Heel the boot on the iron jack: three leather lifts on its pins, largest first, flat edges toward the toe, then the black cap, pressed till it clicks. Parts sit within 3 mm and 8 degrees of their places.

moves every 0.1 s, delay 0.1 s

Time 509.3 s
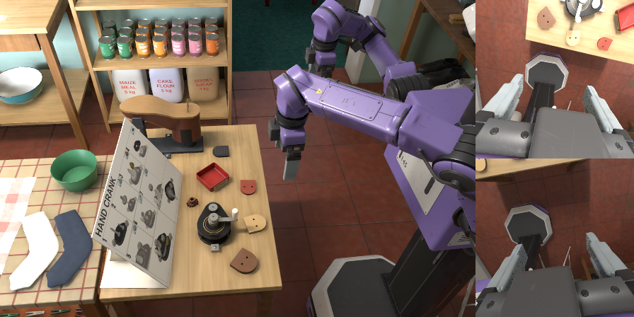C547 R562689499500600500488500599094e610676554 L531682415500600500488500599094e597622363

hold
B505500505
B518500519
R498500499 B534501535
L494503497 B544502545
R492502496 B544502544
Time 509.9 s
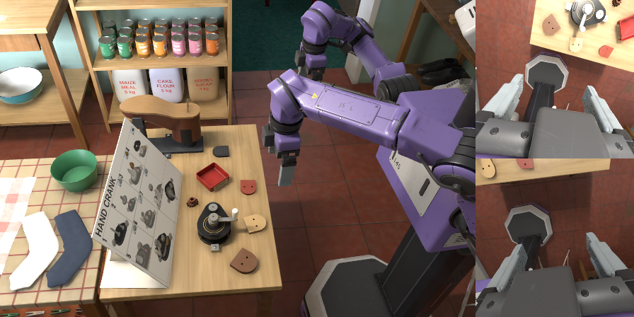C547 R551688493499600499482500598094e598676551 L525681408499600500482500598094e594622360

B533501533
B517500516
R510497504 L510495504
hold
hold
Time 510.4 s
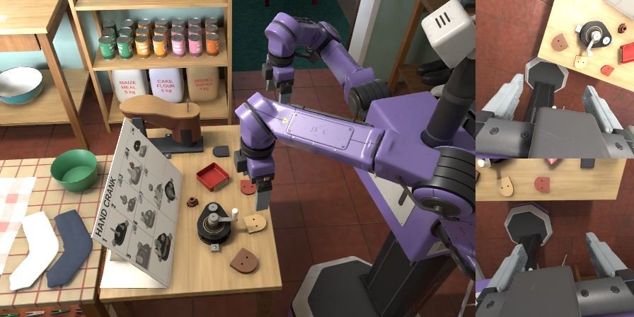C547 R533689482500600500474500597094e572676543 L514682395500600500475500597094e586622352

hold
L494503497
hold
hold
hold
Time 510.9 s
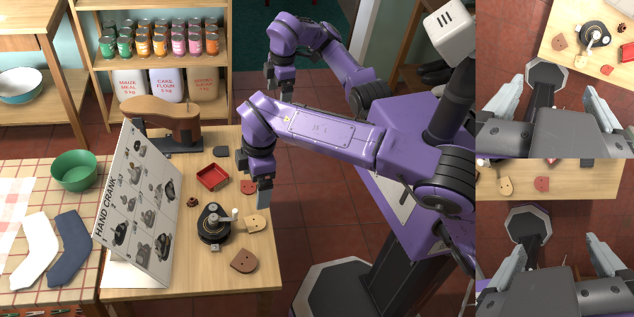C547 R533689483500600500475500597094e573676544 L514682395500600500475500597094e587622353

hold
hold
R496501489 L501501489500499500500
R494501476500502500500 L505500478500497500500
R488505456500506500500e481458485 L509499459500492500500
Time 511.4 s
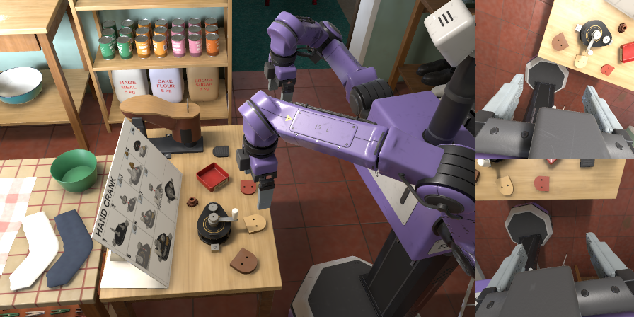C547 R532689481500600500475500597094e573675543 L514682394500600500474500597094e587622353

R483510439500511500500e470451475 L511499443500486500500
R478519428500515500500e461452466 L512499431500482500500
R478526425499517501500e459456458 L512500427500480500500
R479533428499518501500e460462453 L513500427500479499500
R480538432498518502500 L514500429500479499500
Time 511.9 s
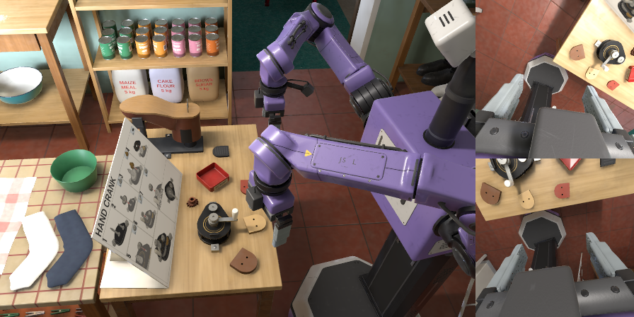C547 R525696455501600501494499600094e560655532 L519682368499600501453499588094e596618340

R481543435499519501500 L514499430499479499500
R481546437498519501500 L513499432499481500500e522501475
R482549438499519501500e463496442 L511500444499486500500e517502479
R482551440498519501500e465504441 L508500458499492500500e512503483
R483552441499519501500e468509439 L504500477
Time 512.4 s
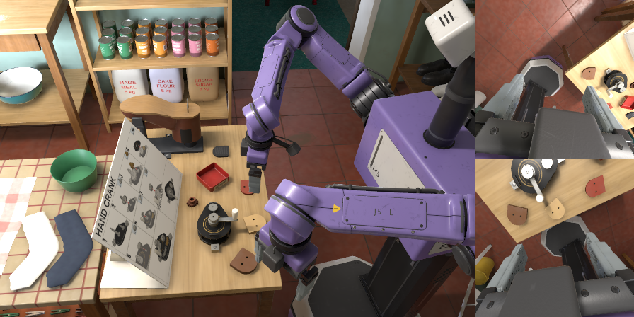C547 R516715427501600501522498598094e543645508 L524682340500600501431499572094e607618328

R483554443498519501500e472514438
R485558447499519501500e476521440
R486562453499519501500e480527444
R490568463499517501500e484531453
R492569473499514501500e487535462
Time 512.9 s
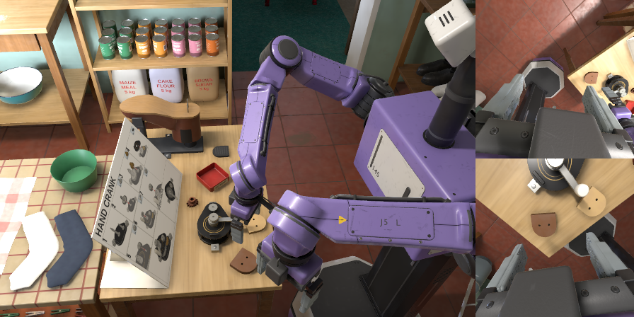C547 R509740404501600501548498588094e531652481 L525682336500600500430500571094e608619325

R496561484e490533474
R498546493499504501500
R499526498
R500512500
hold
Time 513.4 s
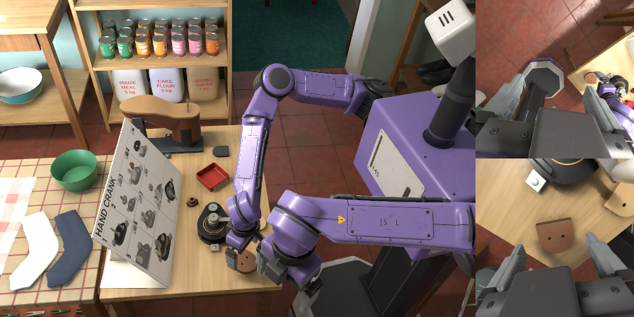C547 R508761398501600501557499582094e526664469 L525682336500600499430500571094e608619325

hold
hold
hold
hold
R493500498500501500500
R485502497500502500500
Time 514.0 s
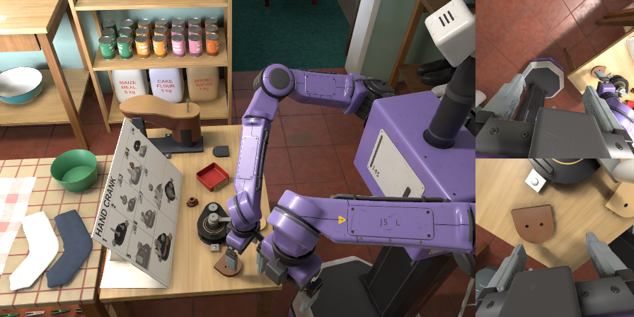C547 R508761398500600500557500582094e526664469 L525682336500600500430500571094e608619325

R475508495500504500500
R469516494500505500500e498520488
R475524495500505500500e498524488 L500500500
R486528497e498524491
R496525499
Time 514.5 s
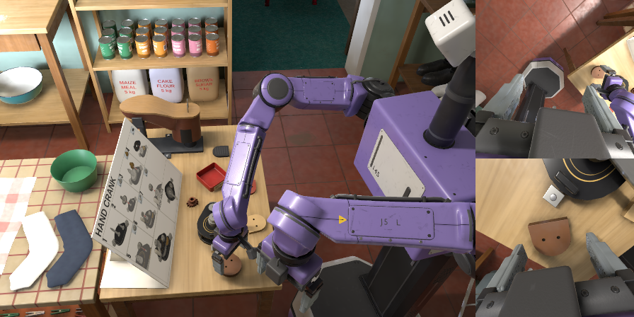C547 R498766396501600500561499579094e526671464 L525682336500600499430500571094e608619325

R500518499
R500509500
hold
hold
hold
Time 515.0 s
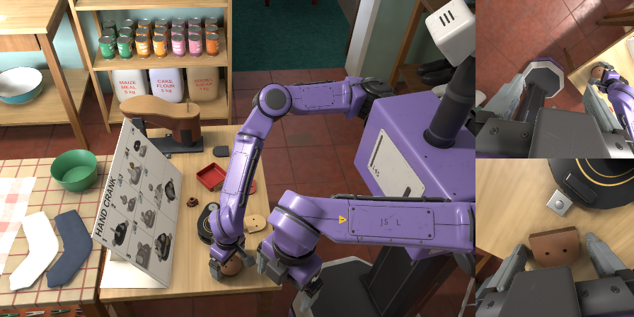C547 R497773396501600500562499579094e525676462 L525682336500600499430500571094e608618325

R500500500500501501461
hold
R501500500500500500500
hold
hold
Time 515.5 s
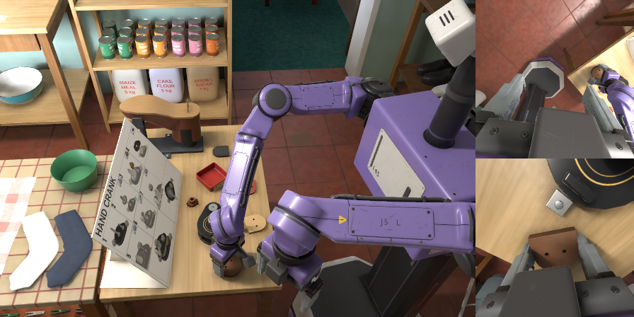C547 R497773396500600500562500578067e525675462 L525682336500600500430500571094e608618325

hold
R500498500
R500489500
R499477501
R498457504e501476512
R497442509500499500500e503468520
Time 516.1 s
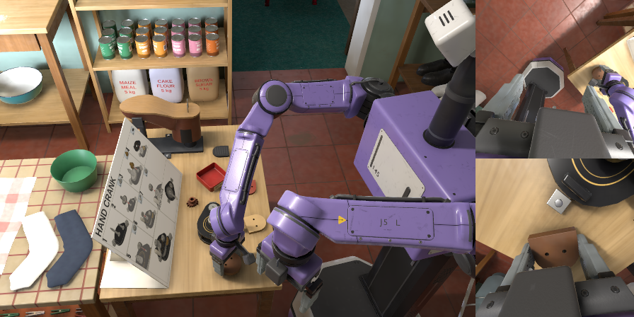C547 R497768396500600500562500578067e526673463 L525682336500600500430500571094e608618325

R493432518500496500500e505464531
R489431529500493500500e506466536
R483438541500490499500e507472543
R480446551501488499500e509479547
R476456559501487499500e510487550
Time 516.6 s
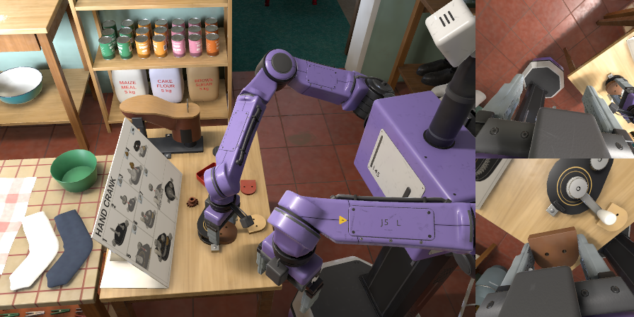C547 R493741407499600499555501584067e528659476 L525682336500600500430500571094e608619325

R475462564501486499500e511494550
R473466567501486499500e513497548
R473468568501486500500e514499545
R473468568501486500500e515500540
R474468567500486500500e515501536
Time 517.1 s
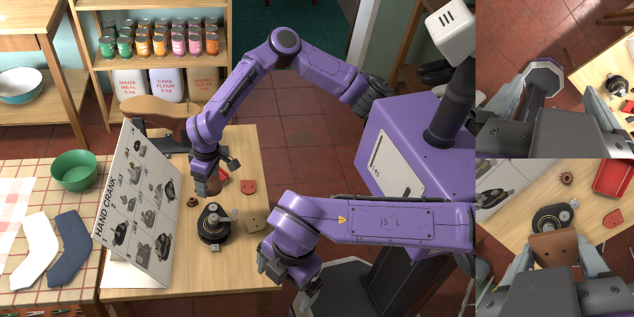C547 R482725435500600500536500593067e533656498 L525682336500600500430500571094e608619325

R473470568500486499500e514504531
R472471569501486500500e512505526
R472475570501487500500e510505521
R472478571501487500500e508506517
R472481572501487500500e504507512
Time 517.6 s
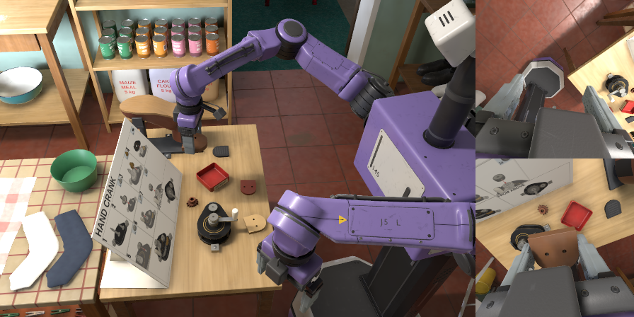C547 R470712464500600499516501599067e539657511 L525682336500600500430500571094e608619325

R471484573501486500500e501508507
R471488573501486500500e498509502
R471492573501487500500e494509496
R473499567501491500500e490511490
R477507559501494500500
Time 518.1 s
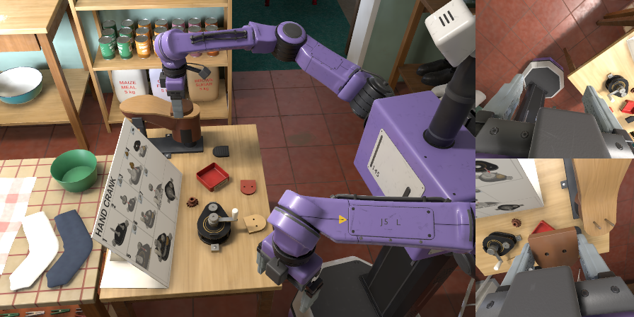C547 R457706495500600499496501600067e539661514 L525682336500600499430500571094e608619325

R485514539
R492515521
R497511507
R500505502
hold
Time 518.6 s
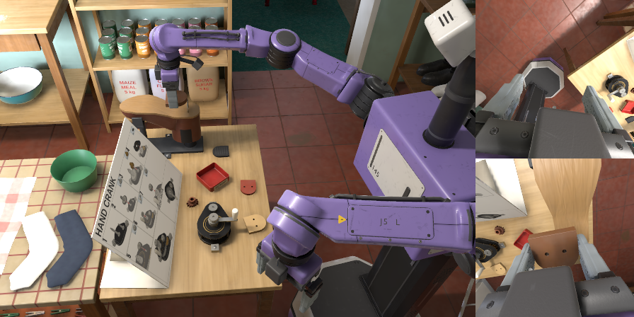C547 R452711508500600500493500600067e536665511 L525682336500600499430500571094e608619325

hold
hold
R504502506
R510504512
R517509522
R521513527
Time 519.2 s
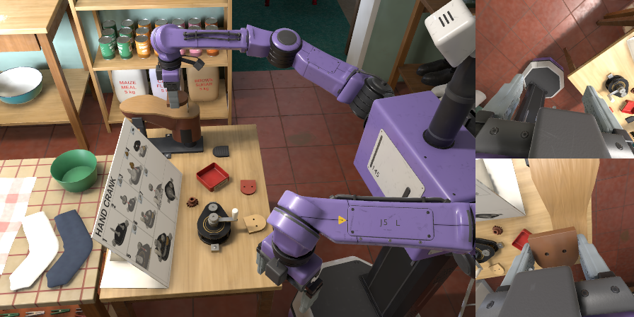C547 R454712511500600501493499600067e539665516 L525682336500600500430500571094e608619325

R518518523
R512519514
R505513505
hold
hold
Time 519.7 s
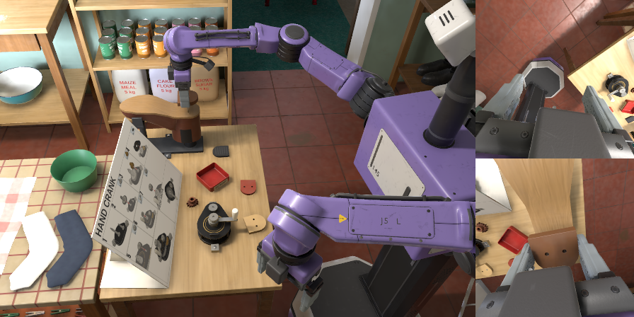C547 R460719518500600500493500600067e544667523 L525682336500600499430500571094e608619325

hold
hold
R500500500
hold
R500501500
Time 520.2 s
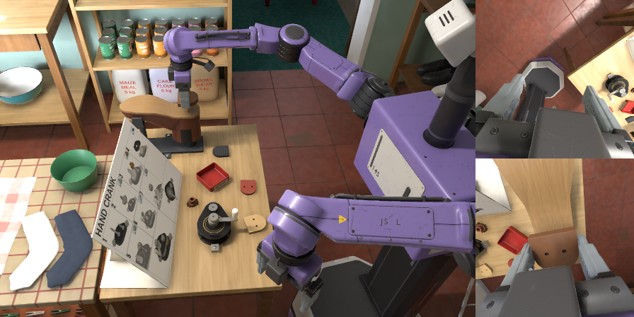C547 R460719518500600500493500600067e544667523 L525682336500600499430500571094e608619325

R500503500
R500505500
R500506500
R500506500
R501506500
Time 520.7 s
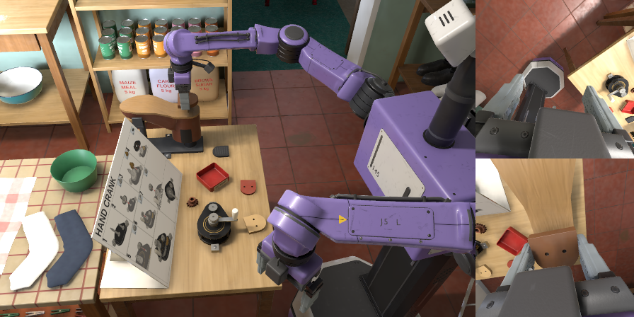C547 R460721518500600500493500600067e543668523 L525682336500600499430500571094e608619325

R500507500
R500507500
R500507500
R500506500
R500506500
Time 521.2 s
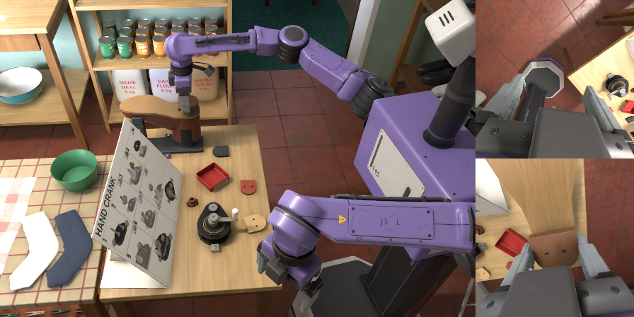C547 R460724518500600500493500600067e544669523 L525682336500600499430500571094e608619325

R500506500
R500506500
R500506500
R500506500
R500507499
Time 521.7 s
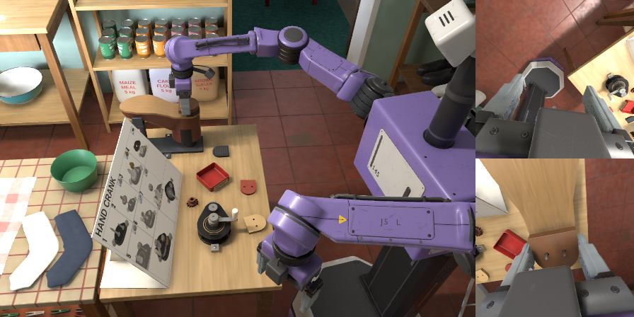C547 R460726518500600500493500600067e544669523 L525682336500600499430500571094e608619325

R500507499
R500506500
R500506500
R500506500
R500505500
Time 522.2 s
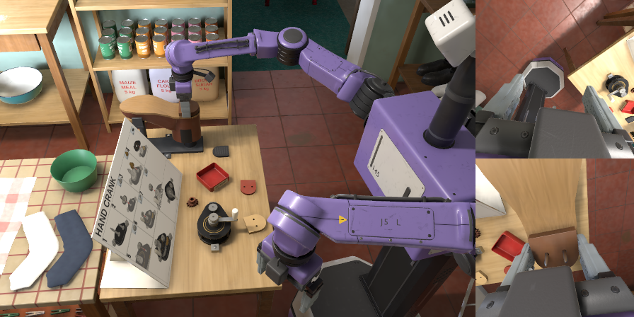C547 R460729518500600500493500600067e543670523 L525682336500600499430500571094e608619325

R500500500
hold
hold
hold
hold
hold
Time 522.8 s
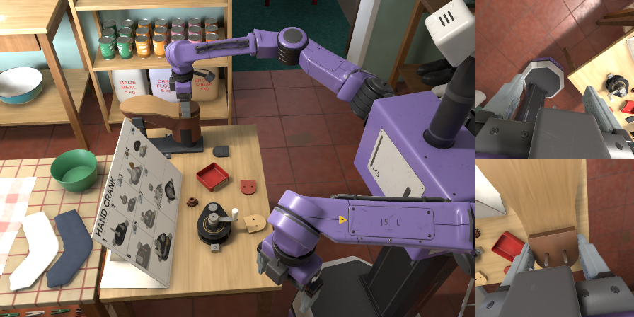C547 R460729518500600500493500600067e544670523 L525682336500600500430500571094e608619325

R500500500500500500518
hold
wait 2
R501497499
R501491499
R501481499
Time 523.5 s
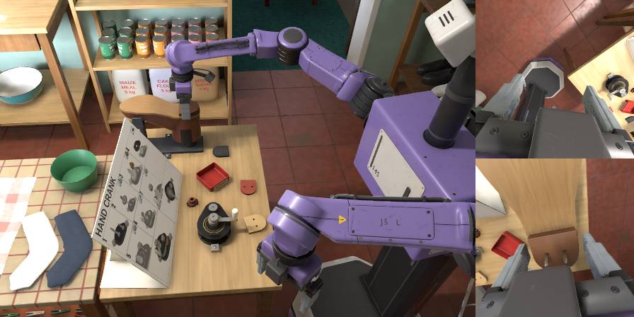C547 R460729518500600500493500600085e544670523 L525682336500600499430500571094e608619325

R501464498
R505451493500499500500
R514444479500498500500
R524451465500497500500
R534470450500497500500e518492515
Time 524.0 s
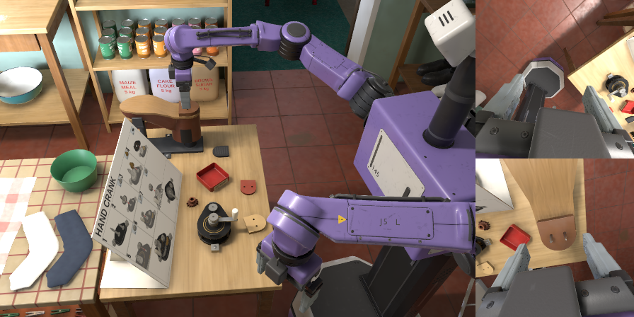C547 R462714515500600500492500600085e545665524 L525682336500600499430500571094e608619325

R540491441500496499500e518500516
R543509436500495499500
R544517435499495499500
R544523436499495499500
R544526436499495499500
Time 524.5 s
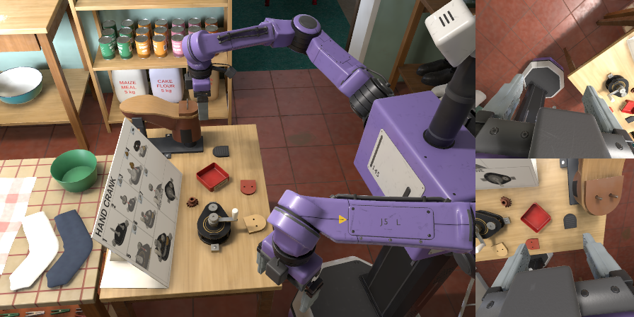C547 R478709491499600501486499599085e552663530 L525682336500600500430500571094e608619325

R543530437499495499500e495503497
R543532438499495499500e491502493
R542533438499495499500e486500488
R542534439499495499500e483497483
R542535439499496499500e479496478
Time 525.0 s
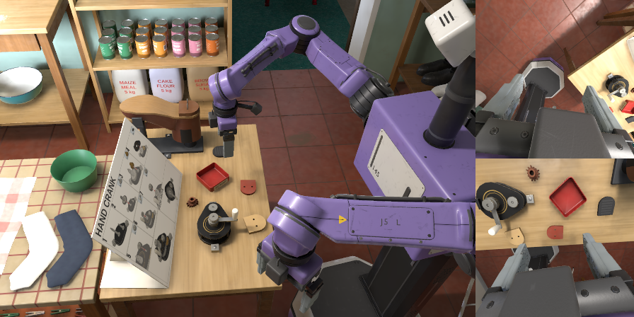C547 R496721464499600501479499598085e550663528 L525682336500600499430500571094e608619325

R541537440499496499500e475497471
R538543444499495500500e473501468
R534551450499495500500e472507466
R527561461499496500500e473516467
R520564472499497500500e476522470
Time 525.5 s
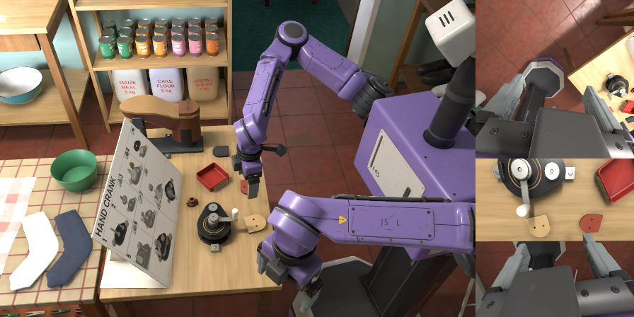C547 R514741438500600501471499596085e537663512 L525682336500600499430500571094e608619325

R512557484
R507542492498499500500
R503524497
hold
hold
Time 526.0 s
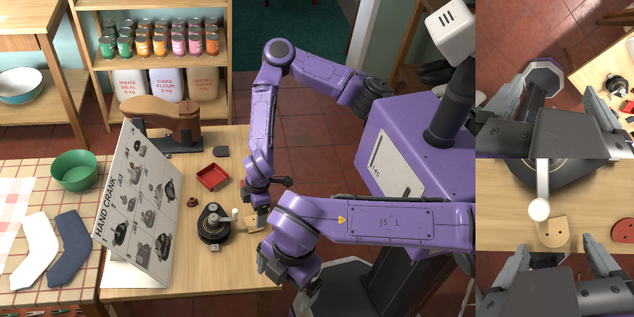C547 R518760432500600501470500595085e532670507 L525682336500600499430500571094e608618325

hold
R502509500
R503517500
R503527500e496514496
R502530500e495516493
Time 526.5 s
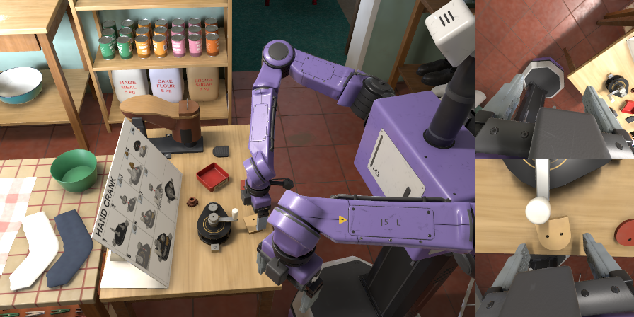C547 R518763432500600500469500595085e532671506 L525682336500600500430500571094e608618325

R502527500e496515495
R501519500e497511495
R500511500
hold
hold
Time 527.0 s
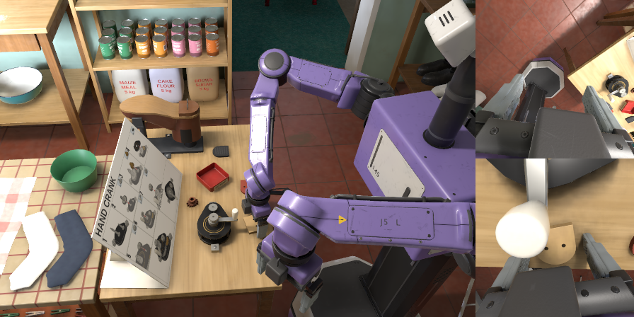C547 R519773432500600500470500595085e530676504 L525682336500600499430500571094e608619325

hold
R501499500500500500463
hold
hold
R500500500
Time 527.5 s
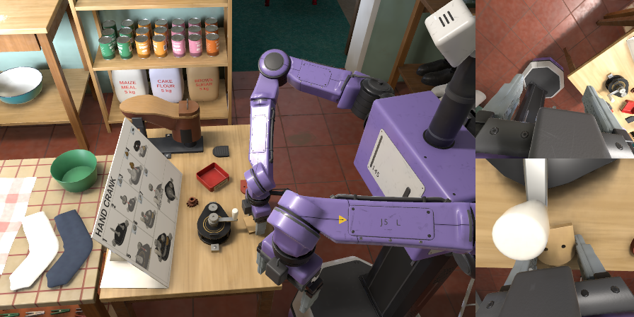C547 R519773432500600500469500595060e530677504 L525682336500600500430500571094e608619325

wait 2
R500498500
R500489500
R500475500
R500454500e508478511
R499438501e511472513
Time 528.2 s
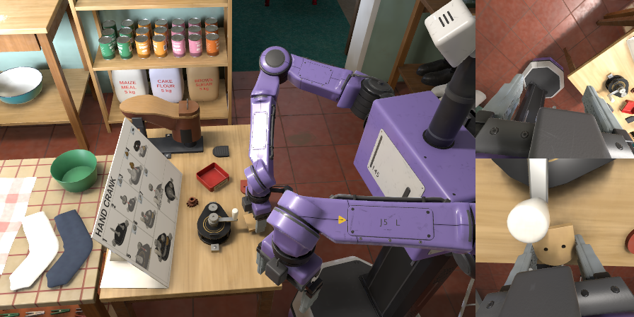C547 R519768432500600500469500595060e531675505 L525682336500600500430500571094e608619325

R498427505e516468518
R495425512e520468522
R488431526501502499500e525477530
R481439540501503499500e529487535
R475453554501505499500e533498541
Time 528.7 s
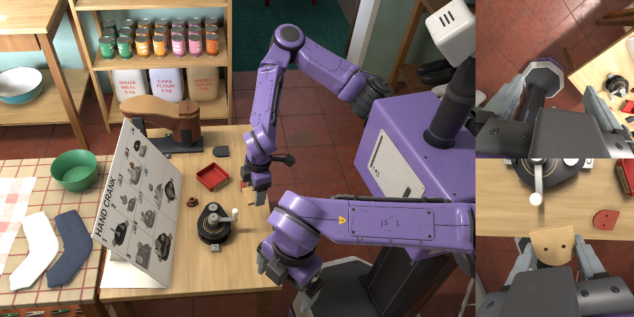C547 R516738437500600499470500596060e538662514 L525682336500600500430500571094e608619325

R472463563501505500500e535506541
R470471568501505500500e534512537
R468473569501505500500e531514531
R465476568501506499500e525512523
R463478567501506499500e518511516
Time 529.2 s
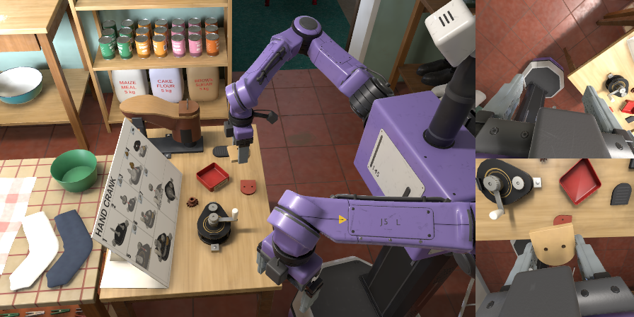C547 R504723464499600499477501597060e553665531 L525682336500600500430500571094e608619325

R460481567501506500500
R457483566501505500500
R454486565501505500500
R451488563501505500500
R448492561501506501500
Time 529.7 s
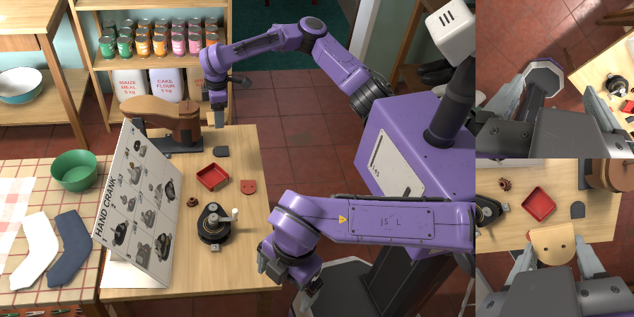C547 R484714495501600499486501599060e557667535 L525682336500600499430500571094e608619325

R447495559501506501500e476493481
R449502554e473496477
R454508546501503501500e470500474
R468514530
R483515516
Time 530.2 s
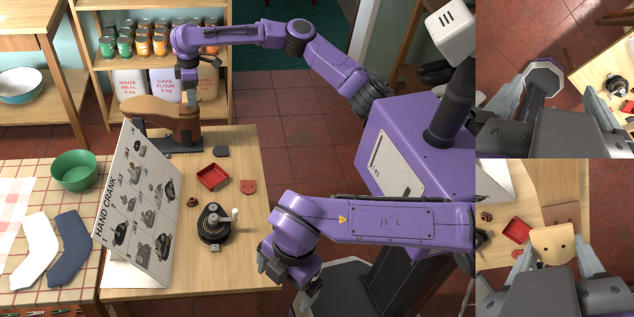C547 R464715516501600499492501600060e548665527 L525682336500600499430500571094e608619325

R494511505
R499505502
hold
hold
hold
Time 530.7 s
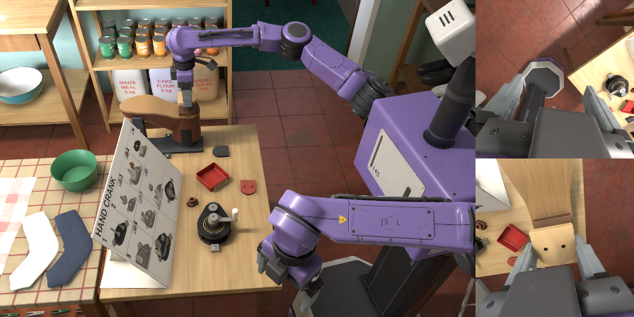C547 R462718518500600500492500600060e545666524 L525682336500600499430500571094e608619325

R500501500
R500503500
R500505500
R500507500
R500507500
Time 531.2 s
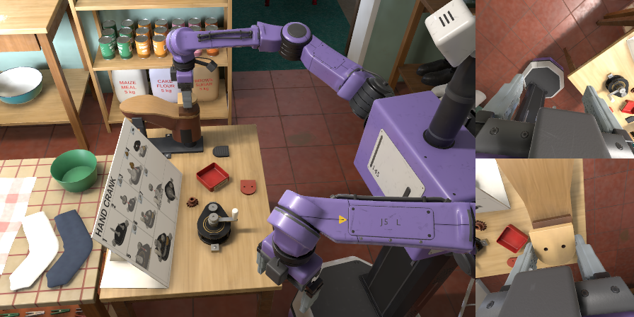C547 R462719518500600500492500600060e545667524 L525682336500600499430500571094e608619325

R501507500
R501507500
R500498500
hold
hold
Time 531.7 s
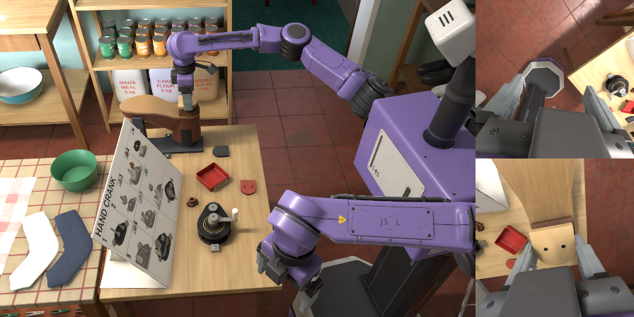C547 R462721518500600500492500600060e545667525 L525682336500600499430500571094e608619325

hold
R500500500
hold
R500501500
R501502500
R501503500
R501505501
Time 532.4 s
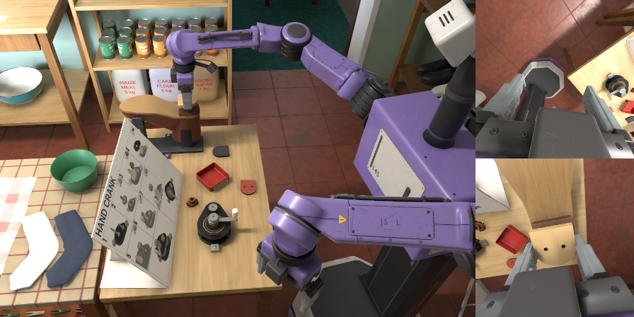C547 R462721518500600500492500600060e545667525 L525682336500600499430500571094e608619325

R500506501
R500506500
R500506500
R500506500
R500506500
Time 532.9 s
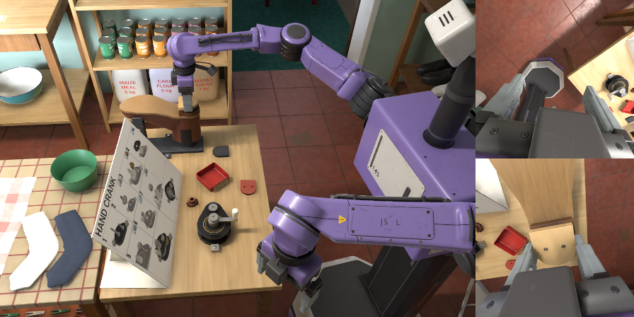C547 R462724518500600500492500600060e545668525 L525682336500600499430500571094e608619325

R500506500
R500506500
R501506500
R501505500
hold
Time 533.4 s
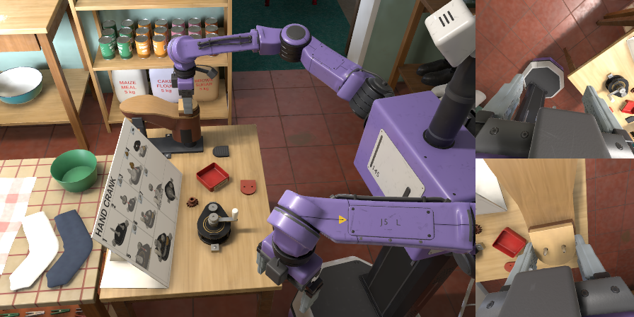C547 R462726518500600500492500600060e545668525 L525682336500600500430500571094e608619325

R500500500
hold
hold
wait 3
R500500500500499500525
hold
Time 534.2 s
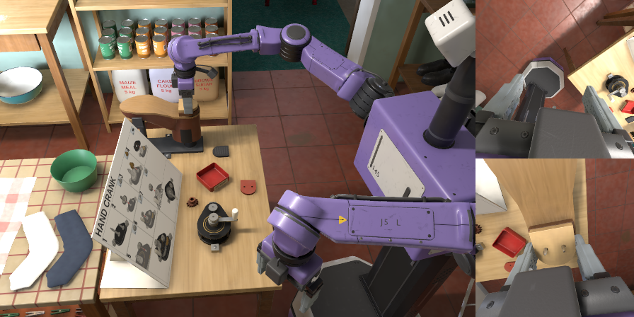C547 R462726518500600500492500600060e546668525 L525682336500600500430500571094e608619325

hold
hold
hold
hold
hold
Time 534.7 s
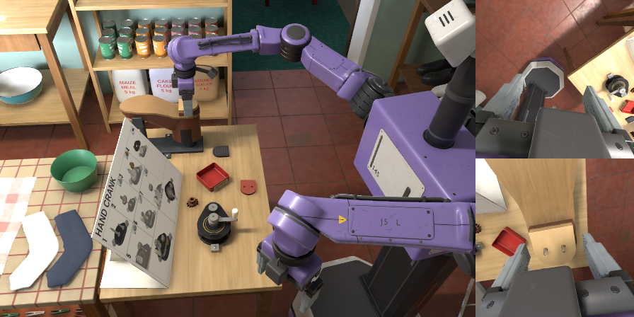C547 R462726518500600500491500600085e546668525 L525682336500600499430500571094e608619325

hold
R500498500
R500492500
R503483500
R512470500
R525463501
R546470502500501500500
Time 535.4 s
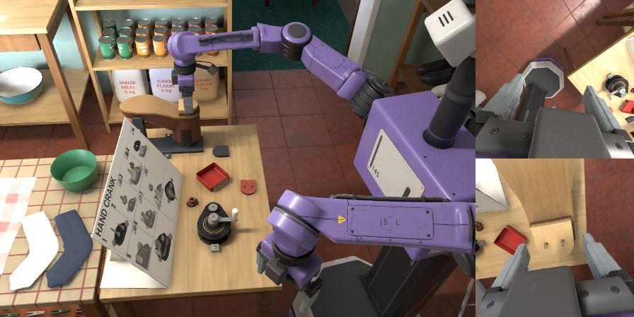C547 R463721518500600500491500600085e547667526 L525682336500600499430500571094e608619325

R565485502
R575500495500502499500
R576510485
R568518470
R560524457500501498500
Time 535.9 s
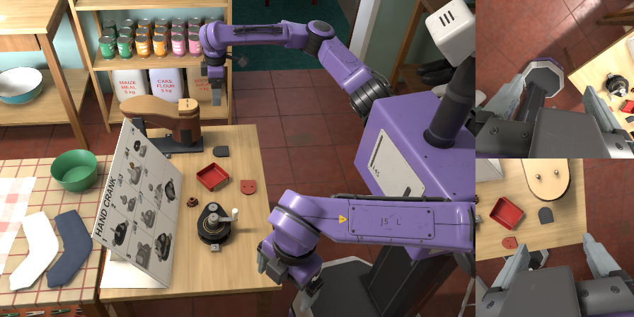C547 R489715517499600500493500600085e568676542 L525682336500600500430500571094e608619325

R547528445500502498500
R536531438
R525535433
R518538432499501499500
R513544435499502499500
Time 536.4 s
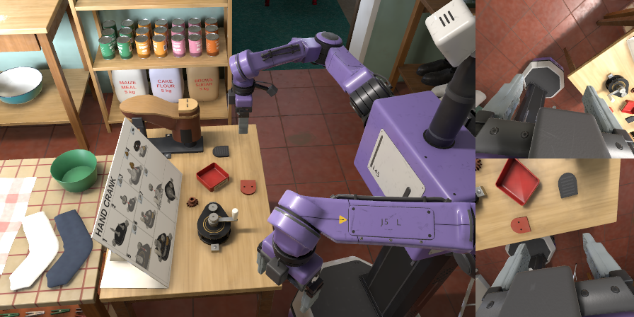C547 R508726495500600501495499600085e574684544 L525682336500600499430500571094e608619325

R511551442499502500500e465476484
R508561454
R507565466
R504557480
R502543490
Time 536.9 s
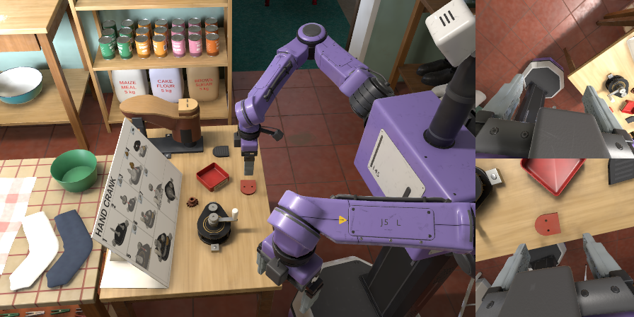C547 R513752470501600501498499600085e557674536 L525682336500600499430500571094e608618325

R501525497
R501511499
hold
hold
hold
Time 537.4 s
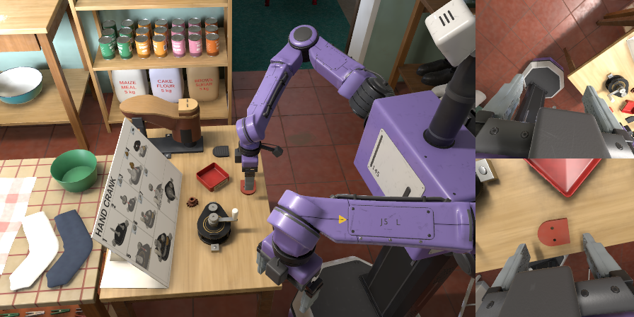C547 R513761469500600500497500600085e555674534 L525682336500600499430500571094e608618325

R500508499500501500500
R500516498
R500526498
R500529498
R500526499
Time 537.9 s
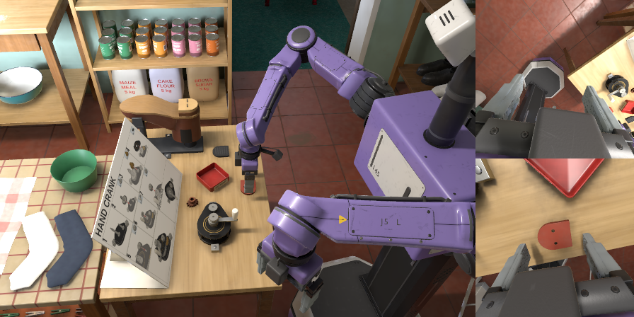C547 R513765468500600500498500600085e553675533 L525682336500600499430500571094e608618325

R501519499
R501510500
hold
hold
R500500500
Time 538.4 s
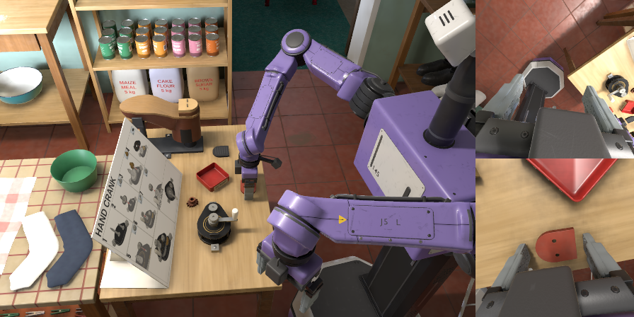C547 R513773468500600500498500600085e550676530 L525682336500600499430500571094e608618325

hold
R500500500500501500464
hold
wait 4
R500498500
R500490500e505501504
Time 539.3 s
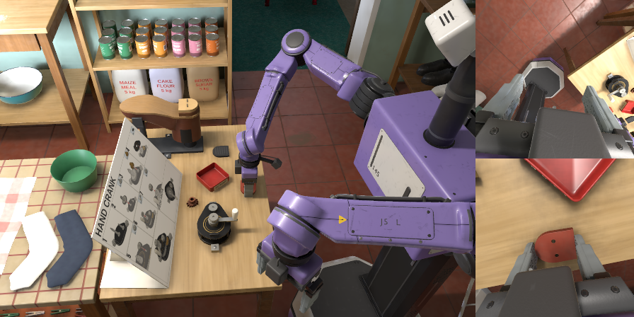C547 R513773468500600500499500600060e550676530 L525682336500600499430500571094e608618325

R500477500500499500500e510499508
R497458502500498500500e516496512
R494441505500495500500e520493514
R488432511500485500500e521492513
R483431516501473499500e519496513
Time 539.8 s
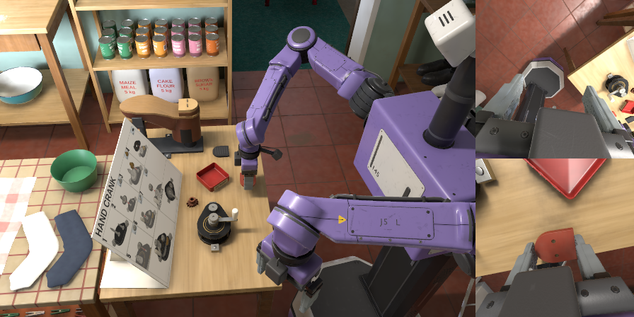C547 R512761469500600500497500600060e555675534 L525682336500600500430500571094e608618325

R475436523501463499500e513497508
R469442530501459499500e508495504
R462450536501458499500e503494501
R458455540500458500500e499493498
R455460543500457500500
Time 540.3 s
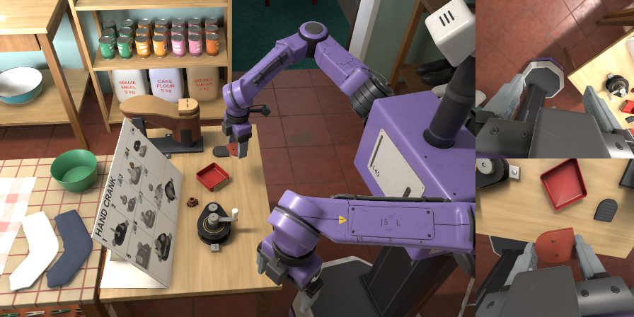C547 R502734479500600500449500586060e561673538 L525682336500600500430500571094e608619325

R454464545500457500500
R452468546501458500500
R451472547501458501500
R449476548501458501500
R449482549501459501500
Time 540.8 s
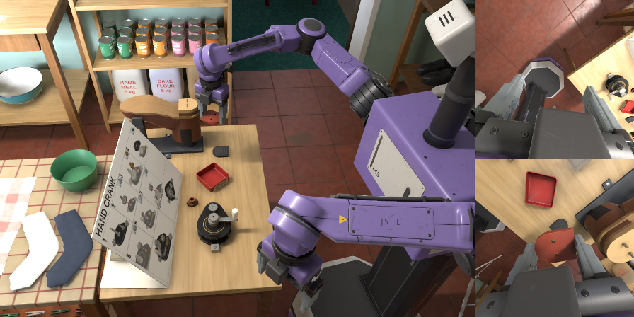C547 R482718498501600499408501538060e557668534 L525682336500600499430500571094e608619325

R452492546501466501500
R458502541501476501500
R471511527501487501500
R485515515e489509492
R495512505
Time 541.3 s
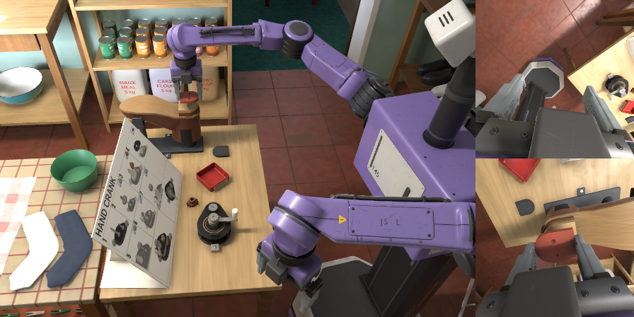C547 R462715517501600500400501493060e545666524 L525682336500600499430500571094e608619325

hold
hold
hold
hold
R499501499
R499503499
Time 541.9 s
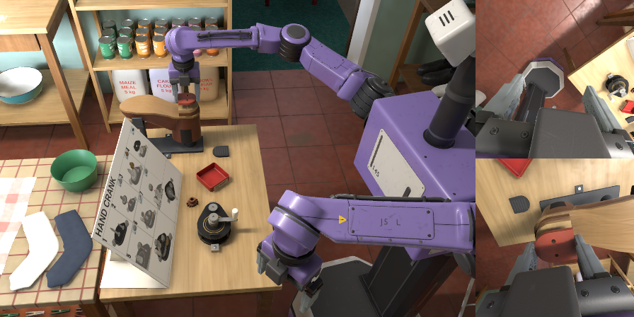C547 R461718518500600501400500492060e545668524 L525682336500600499430500571094e608618325

R499505499
R500506500
R500506500
R500506500
R500507500
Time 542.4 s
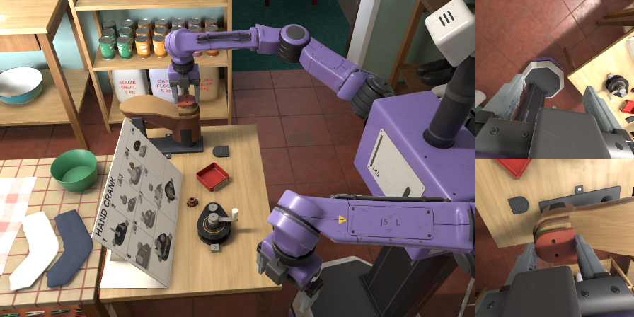C547 R461720518500600500400500492060e544668524 L525682336500600500430500571094e608618325

R500507500
R500507500
R500506500
R500505500
R500504500
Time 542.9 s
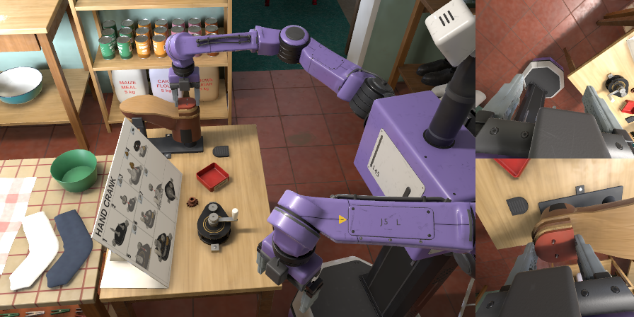C547 R461723518500600500400500492060e544669524 L525682336500600499430500571094e608618325

hold
R499501500500500500500
hold
hold
R500501500
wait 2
R500501500500500500516
R500501500500500499500
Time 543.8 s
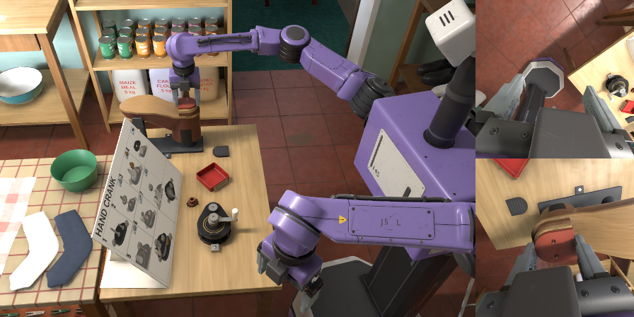C547 R461723518499600500400499492060e545669525 L525682336500600500430500571094e608618325

hold
R500495500
R501488500
R506477498500503500500
R515466496500507500500
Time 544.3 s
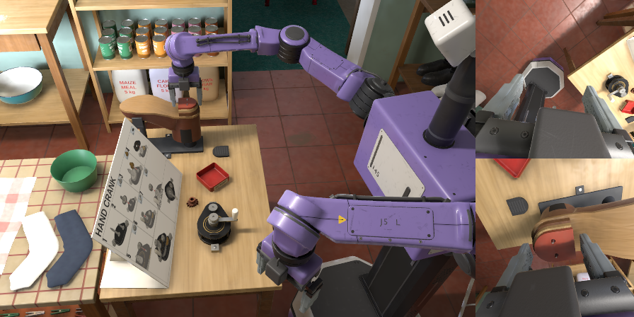C547 R461722518500600500400500492076e544669524 L525682336500600499430500571094e608618325

R526466493500517500500
R536473491500527500500
R542488490500535500500
R545499489500539500500
R542512490500540499500
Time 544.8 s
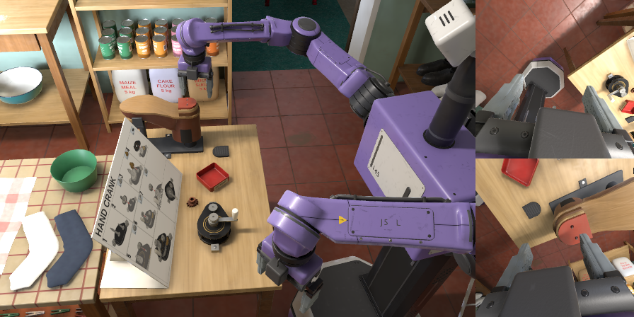C547 R472710515499600500402499520076e554666532 L525682336500600500430500571094e608618325

R536523490499541499500
R528534492499541499500
R521541494499540499500
R514545497500540499500
R509546498500540500500
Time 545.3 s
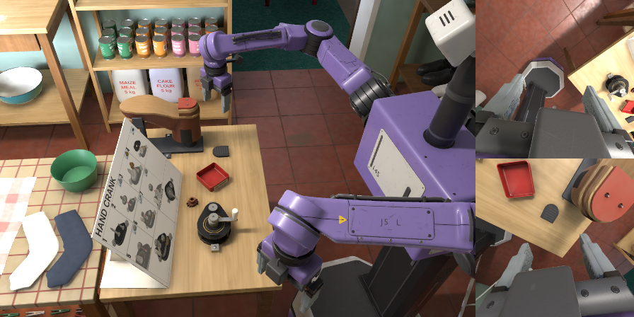C547 R486720511500600500431499573076e565674540 L525682336500600500430500571094e608618325

R505547499500540500500
R503550499500539500500
R501555500500530500500
R500562500500518500500
R500558500e491505497
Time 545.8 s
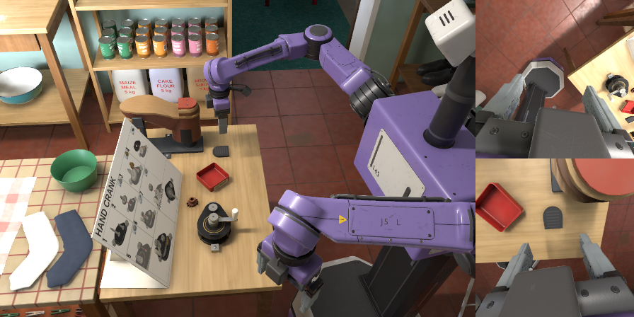C547 R489742511501600501483499599076e566677541 L525682336500600499430500571094e608618325

R500548500499502501500
R500529500
R500514500
hold
hold
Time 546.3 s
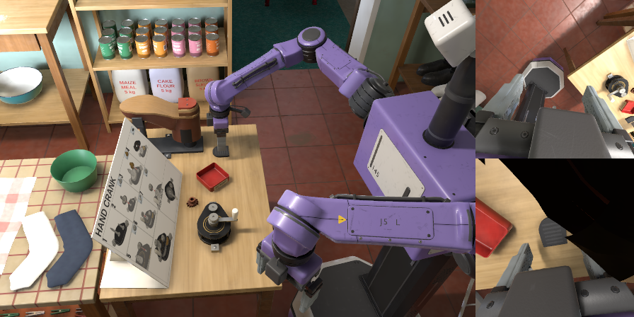C547 R489760511500600500490500600076e563679540 L525682336500600499430500571094e608619325

hold
R500507499
R501516498
R501526497
R500530498
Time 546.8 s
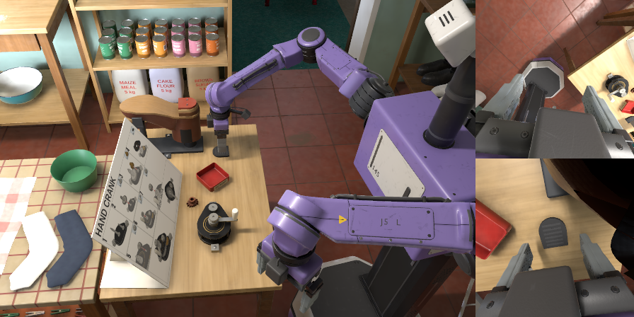C547 R489763511500600500490500599076e562679539 L525682336500600499430500571094e608619325

R500527499
R500519499
R500509500
hold
R501501500
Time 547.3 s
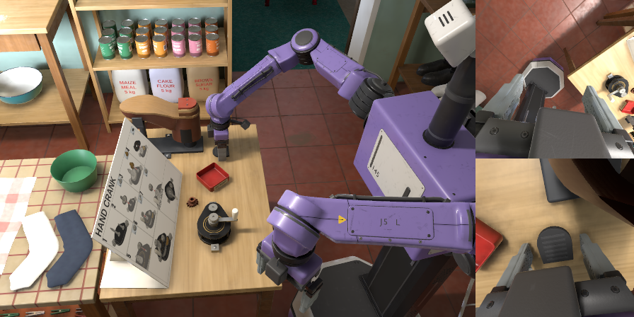C547 R489773510500600500490500599076e558679537 L525682336500600499430500571094e608619325

hold
hold
R500500500500500500463
hold
hold
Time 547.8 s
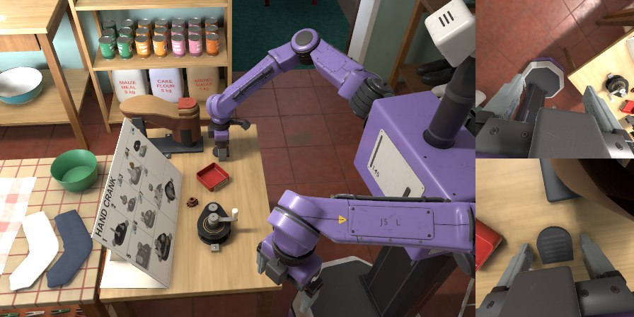C547 R489773510500600500490500599074e558679537 L525682336500600499430500571094e608619325

hold
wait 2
R500497500
R500488500
R500475500
R500455500
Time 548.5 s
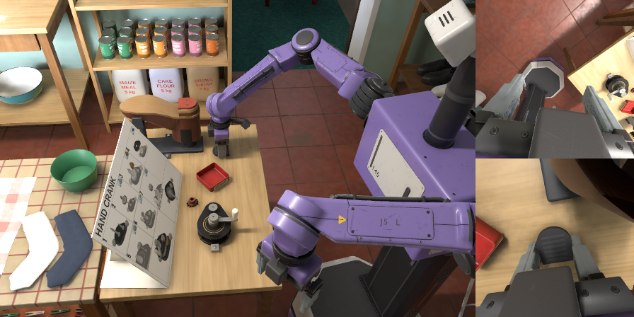C547 R489771510500600500490500599051e559679537 L525682336500600499430500571094e608619325

R500438500
R500428499500495500500
R500429499501489499500
R500443499501477499500
R500459500501467499500
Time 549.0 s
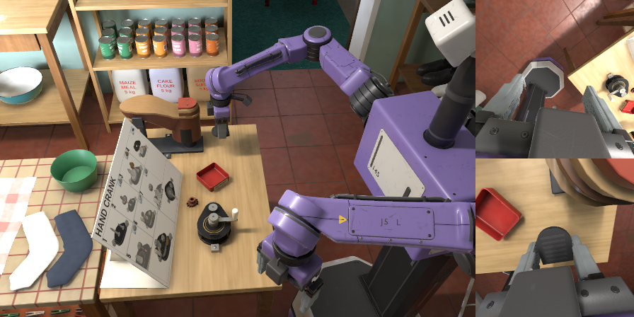C547 R489744510499600500482500598051e566679541 L525682336500600500430500571094e608619325

R499471500500460499500
R499476500500458499500
R498476501500457499500
R498476501500457500500
R497477501500457500500
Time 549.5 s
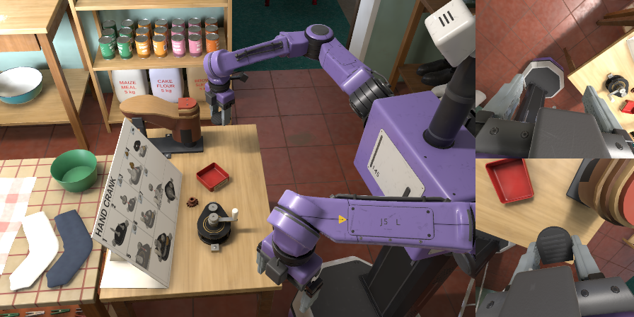C547 R489732510500600500429500571051e567677541 L525682336500600499430500571094e608619325

R495478501500458500500
R493478501500458500500
R492478502500458500500
R491479502500458500500
R489480503501458500500e492494495
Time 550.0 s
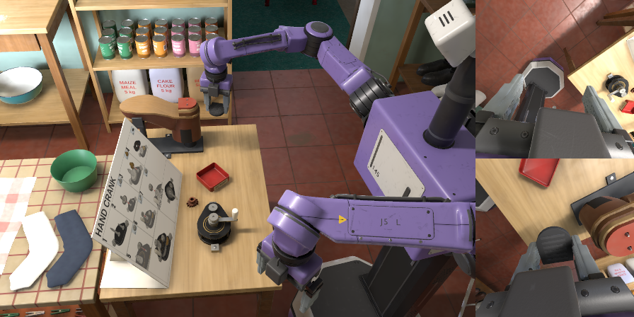C547 R486721511500600500400500508051e564673540 L525682336500600499430500571094e608619325

R487482503501458500500
R485483505500457500500
R483485505500457500500
R481487505500457500500
R480491505500458500500
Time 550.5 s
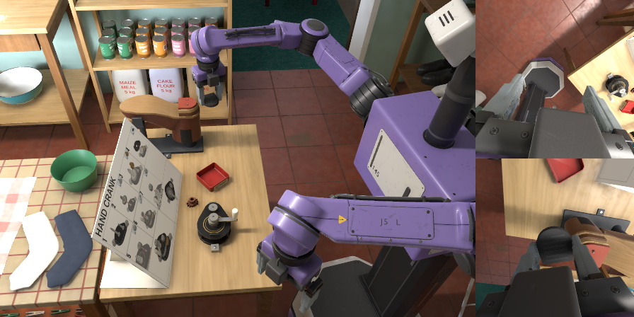C547 R480714513500600500413500451051e560670537 L525682336500600499430500571094e608619325

R479493506500458500500
R478495507500458500500
R478497507500457501500
R478499506500457501500
R478501506500458501500
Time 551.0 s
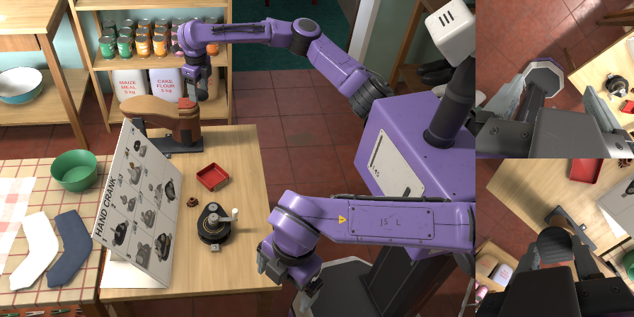C547 R470712515501600500459500409051e553667531 L525682336500600499430500571094e608619325

R475506507500462500500e480504482
R474512507500467500500
R480518506500479500500
R488518504
R496512502501497501500
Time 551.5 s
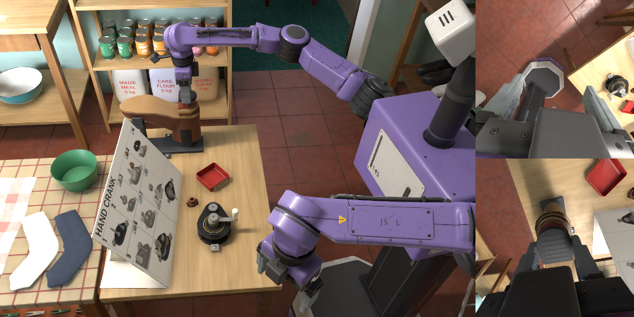C547 R461716518501600500507500400051e544668523 L525682336500600499430500571094e608619325

hold
R501501500
hold
hold
hold
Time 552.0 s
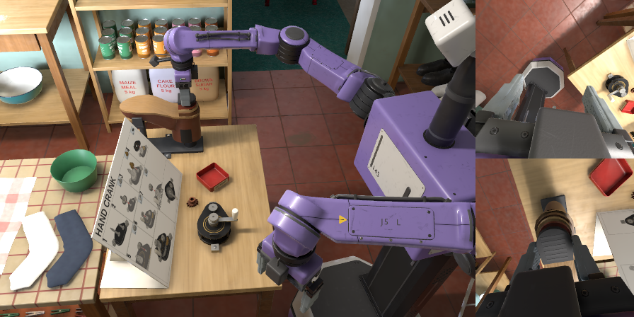C547 R460718518500600501508501400051e544669523 L525682336500600500430500571094e608619325

R500502500
R500504499
R500506499
R500506499
R500506500
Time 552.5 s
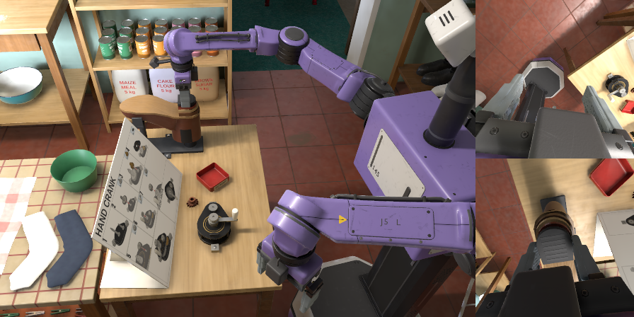C547 R460720518500600501508501400051e544669523 L525682336500600499430500571094e608619325

R500506500499500500500
R500506500
R500508500
R500510500
R500512500
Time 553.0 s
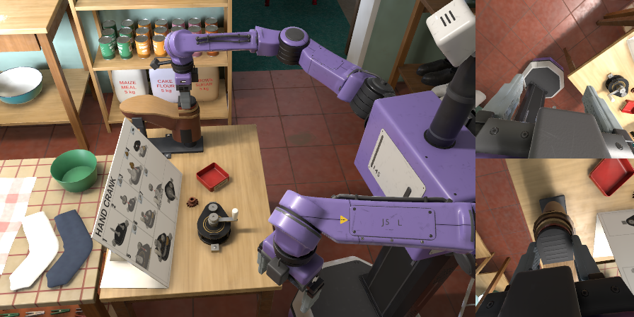C547 R460721518500600500508500400051e544670523 L525682336499600500430500571094e608618325

R500513500
R498501501500500500500
R499501500
hold
hold
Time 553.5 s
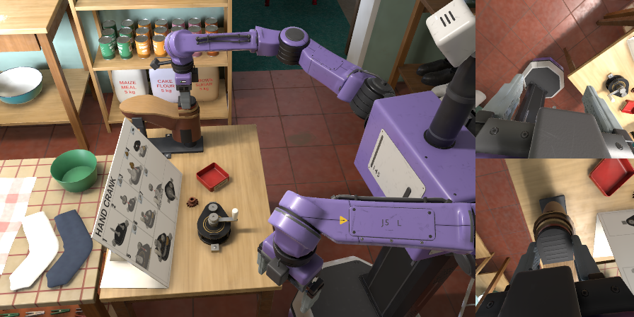C547 R460721518500600500508500400051e544670524 L525682336500600500430500571094e608619325

hold
hold
R500500499
R500499499
R500498499
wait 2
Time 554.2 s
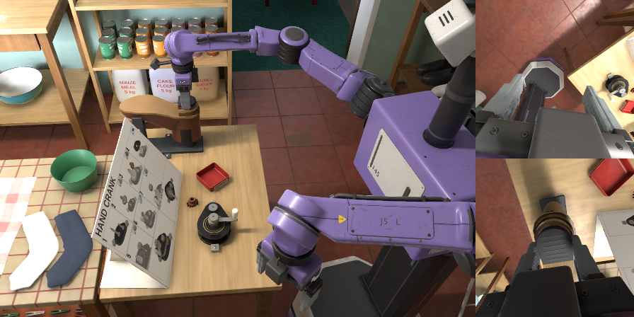C547 R460721518500600500508500400051e544670524 L525682336500600499430500571094e608619325

hold
R500498500500500500500
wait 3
R500500499500500500526
hold
hold
R500499500
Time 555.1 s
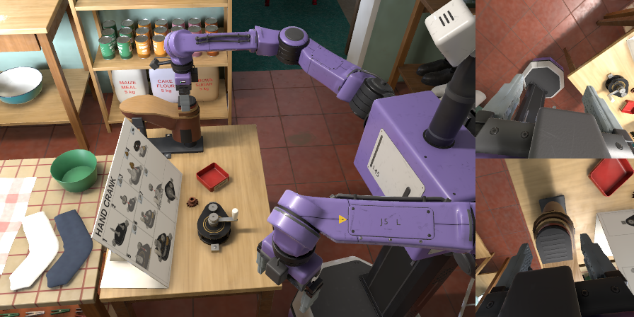C547 R460721518500600500508500400077e544670524 L525682336500600499430500571094e608619325

R500491501
R501479500
R507461498
R516448495
R532446490
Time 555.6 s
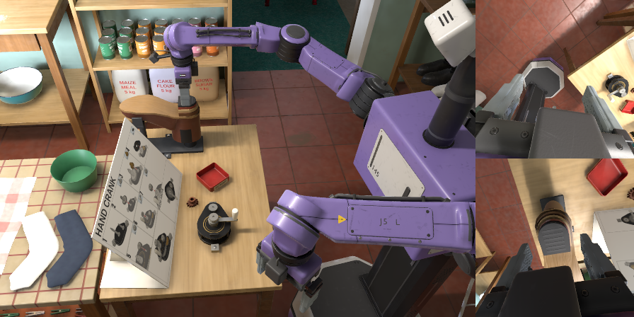C547 R461713517500600500508500400077e544668523 L525682336500600499430500571094e608619325

R546454486
R547468486
R539480489
R523491493
hold
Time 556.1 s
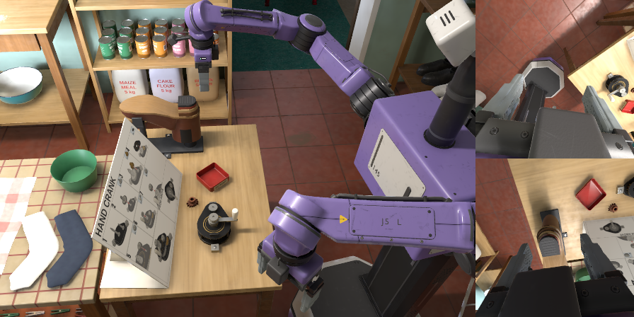C547 R478696513499600500508500400077e555664532 L525682336500600500430500571094e608619325

hold
hold
hold
hold
R501500500
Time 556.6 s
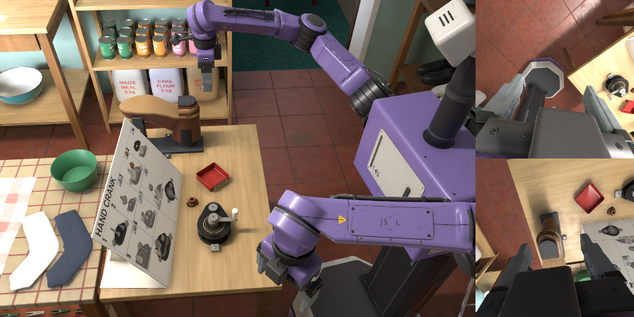C547 R479696512500600500508500400077e557664533 L525682336500600499430500571094e608619325

hold
hold
hold
hold
hold
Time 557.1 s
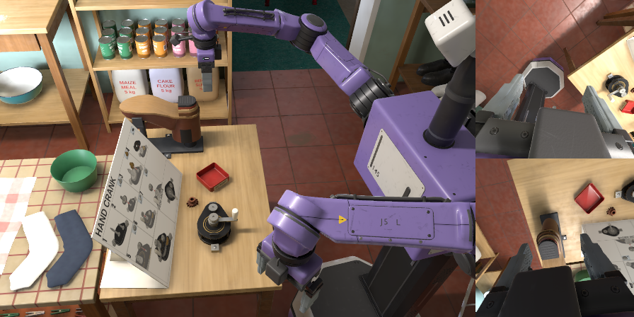C547 R479696512500600500508500400077e557664534 L525682336500600499430500571094e608619325

hold
hold
hold
hold
hold
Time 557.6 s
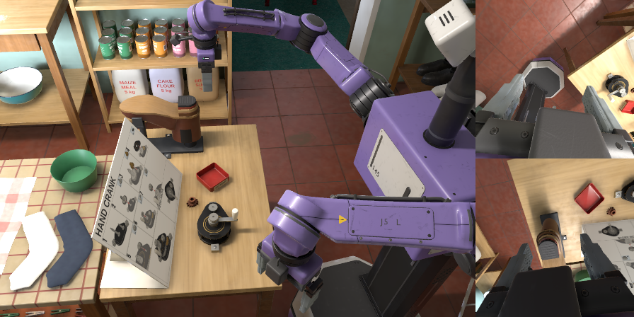C547 R479696512500600500508500400077e557664534 L525682336500600499430500571094e608619325

done
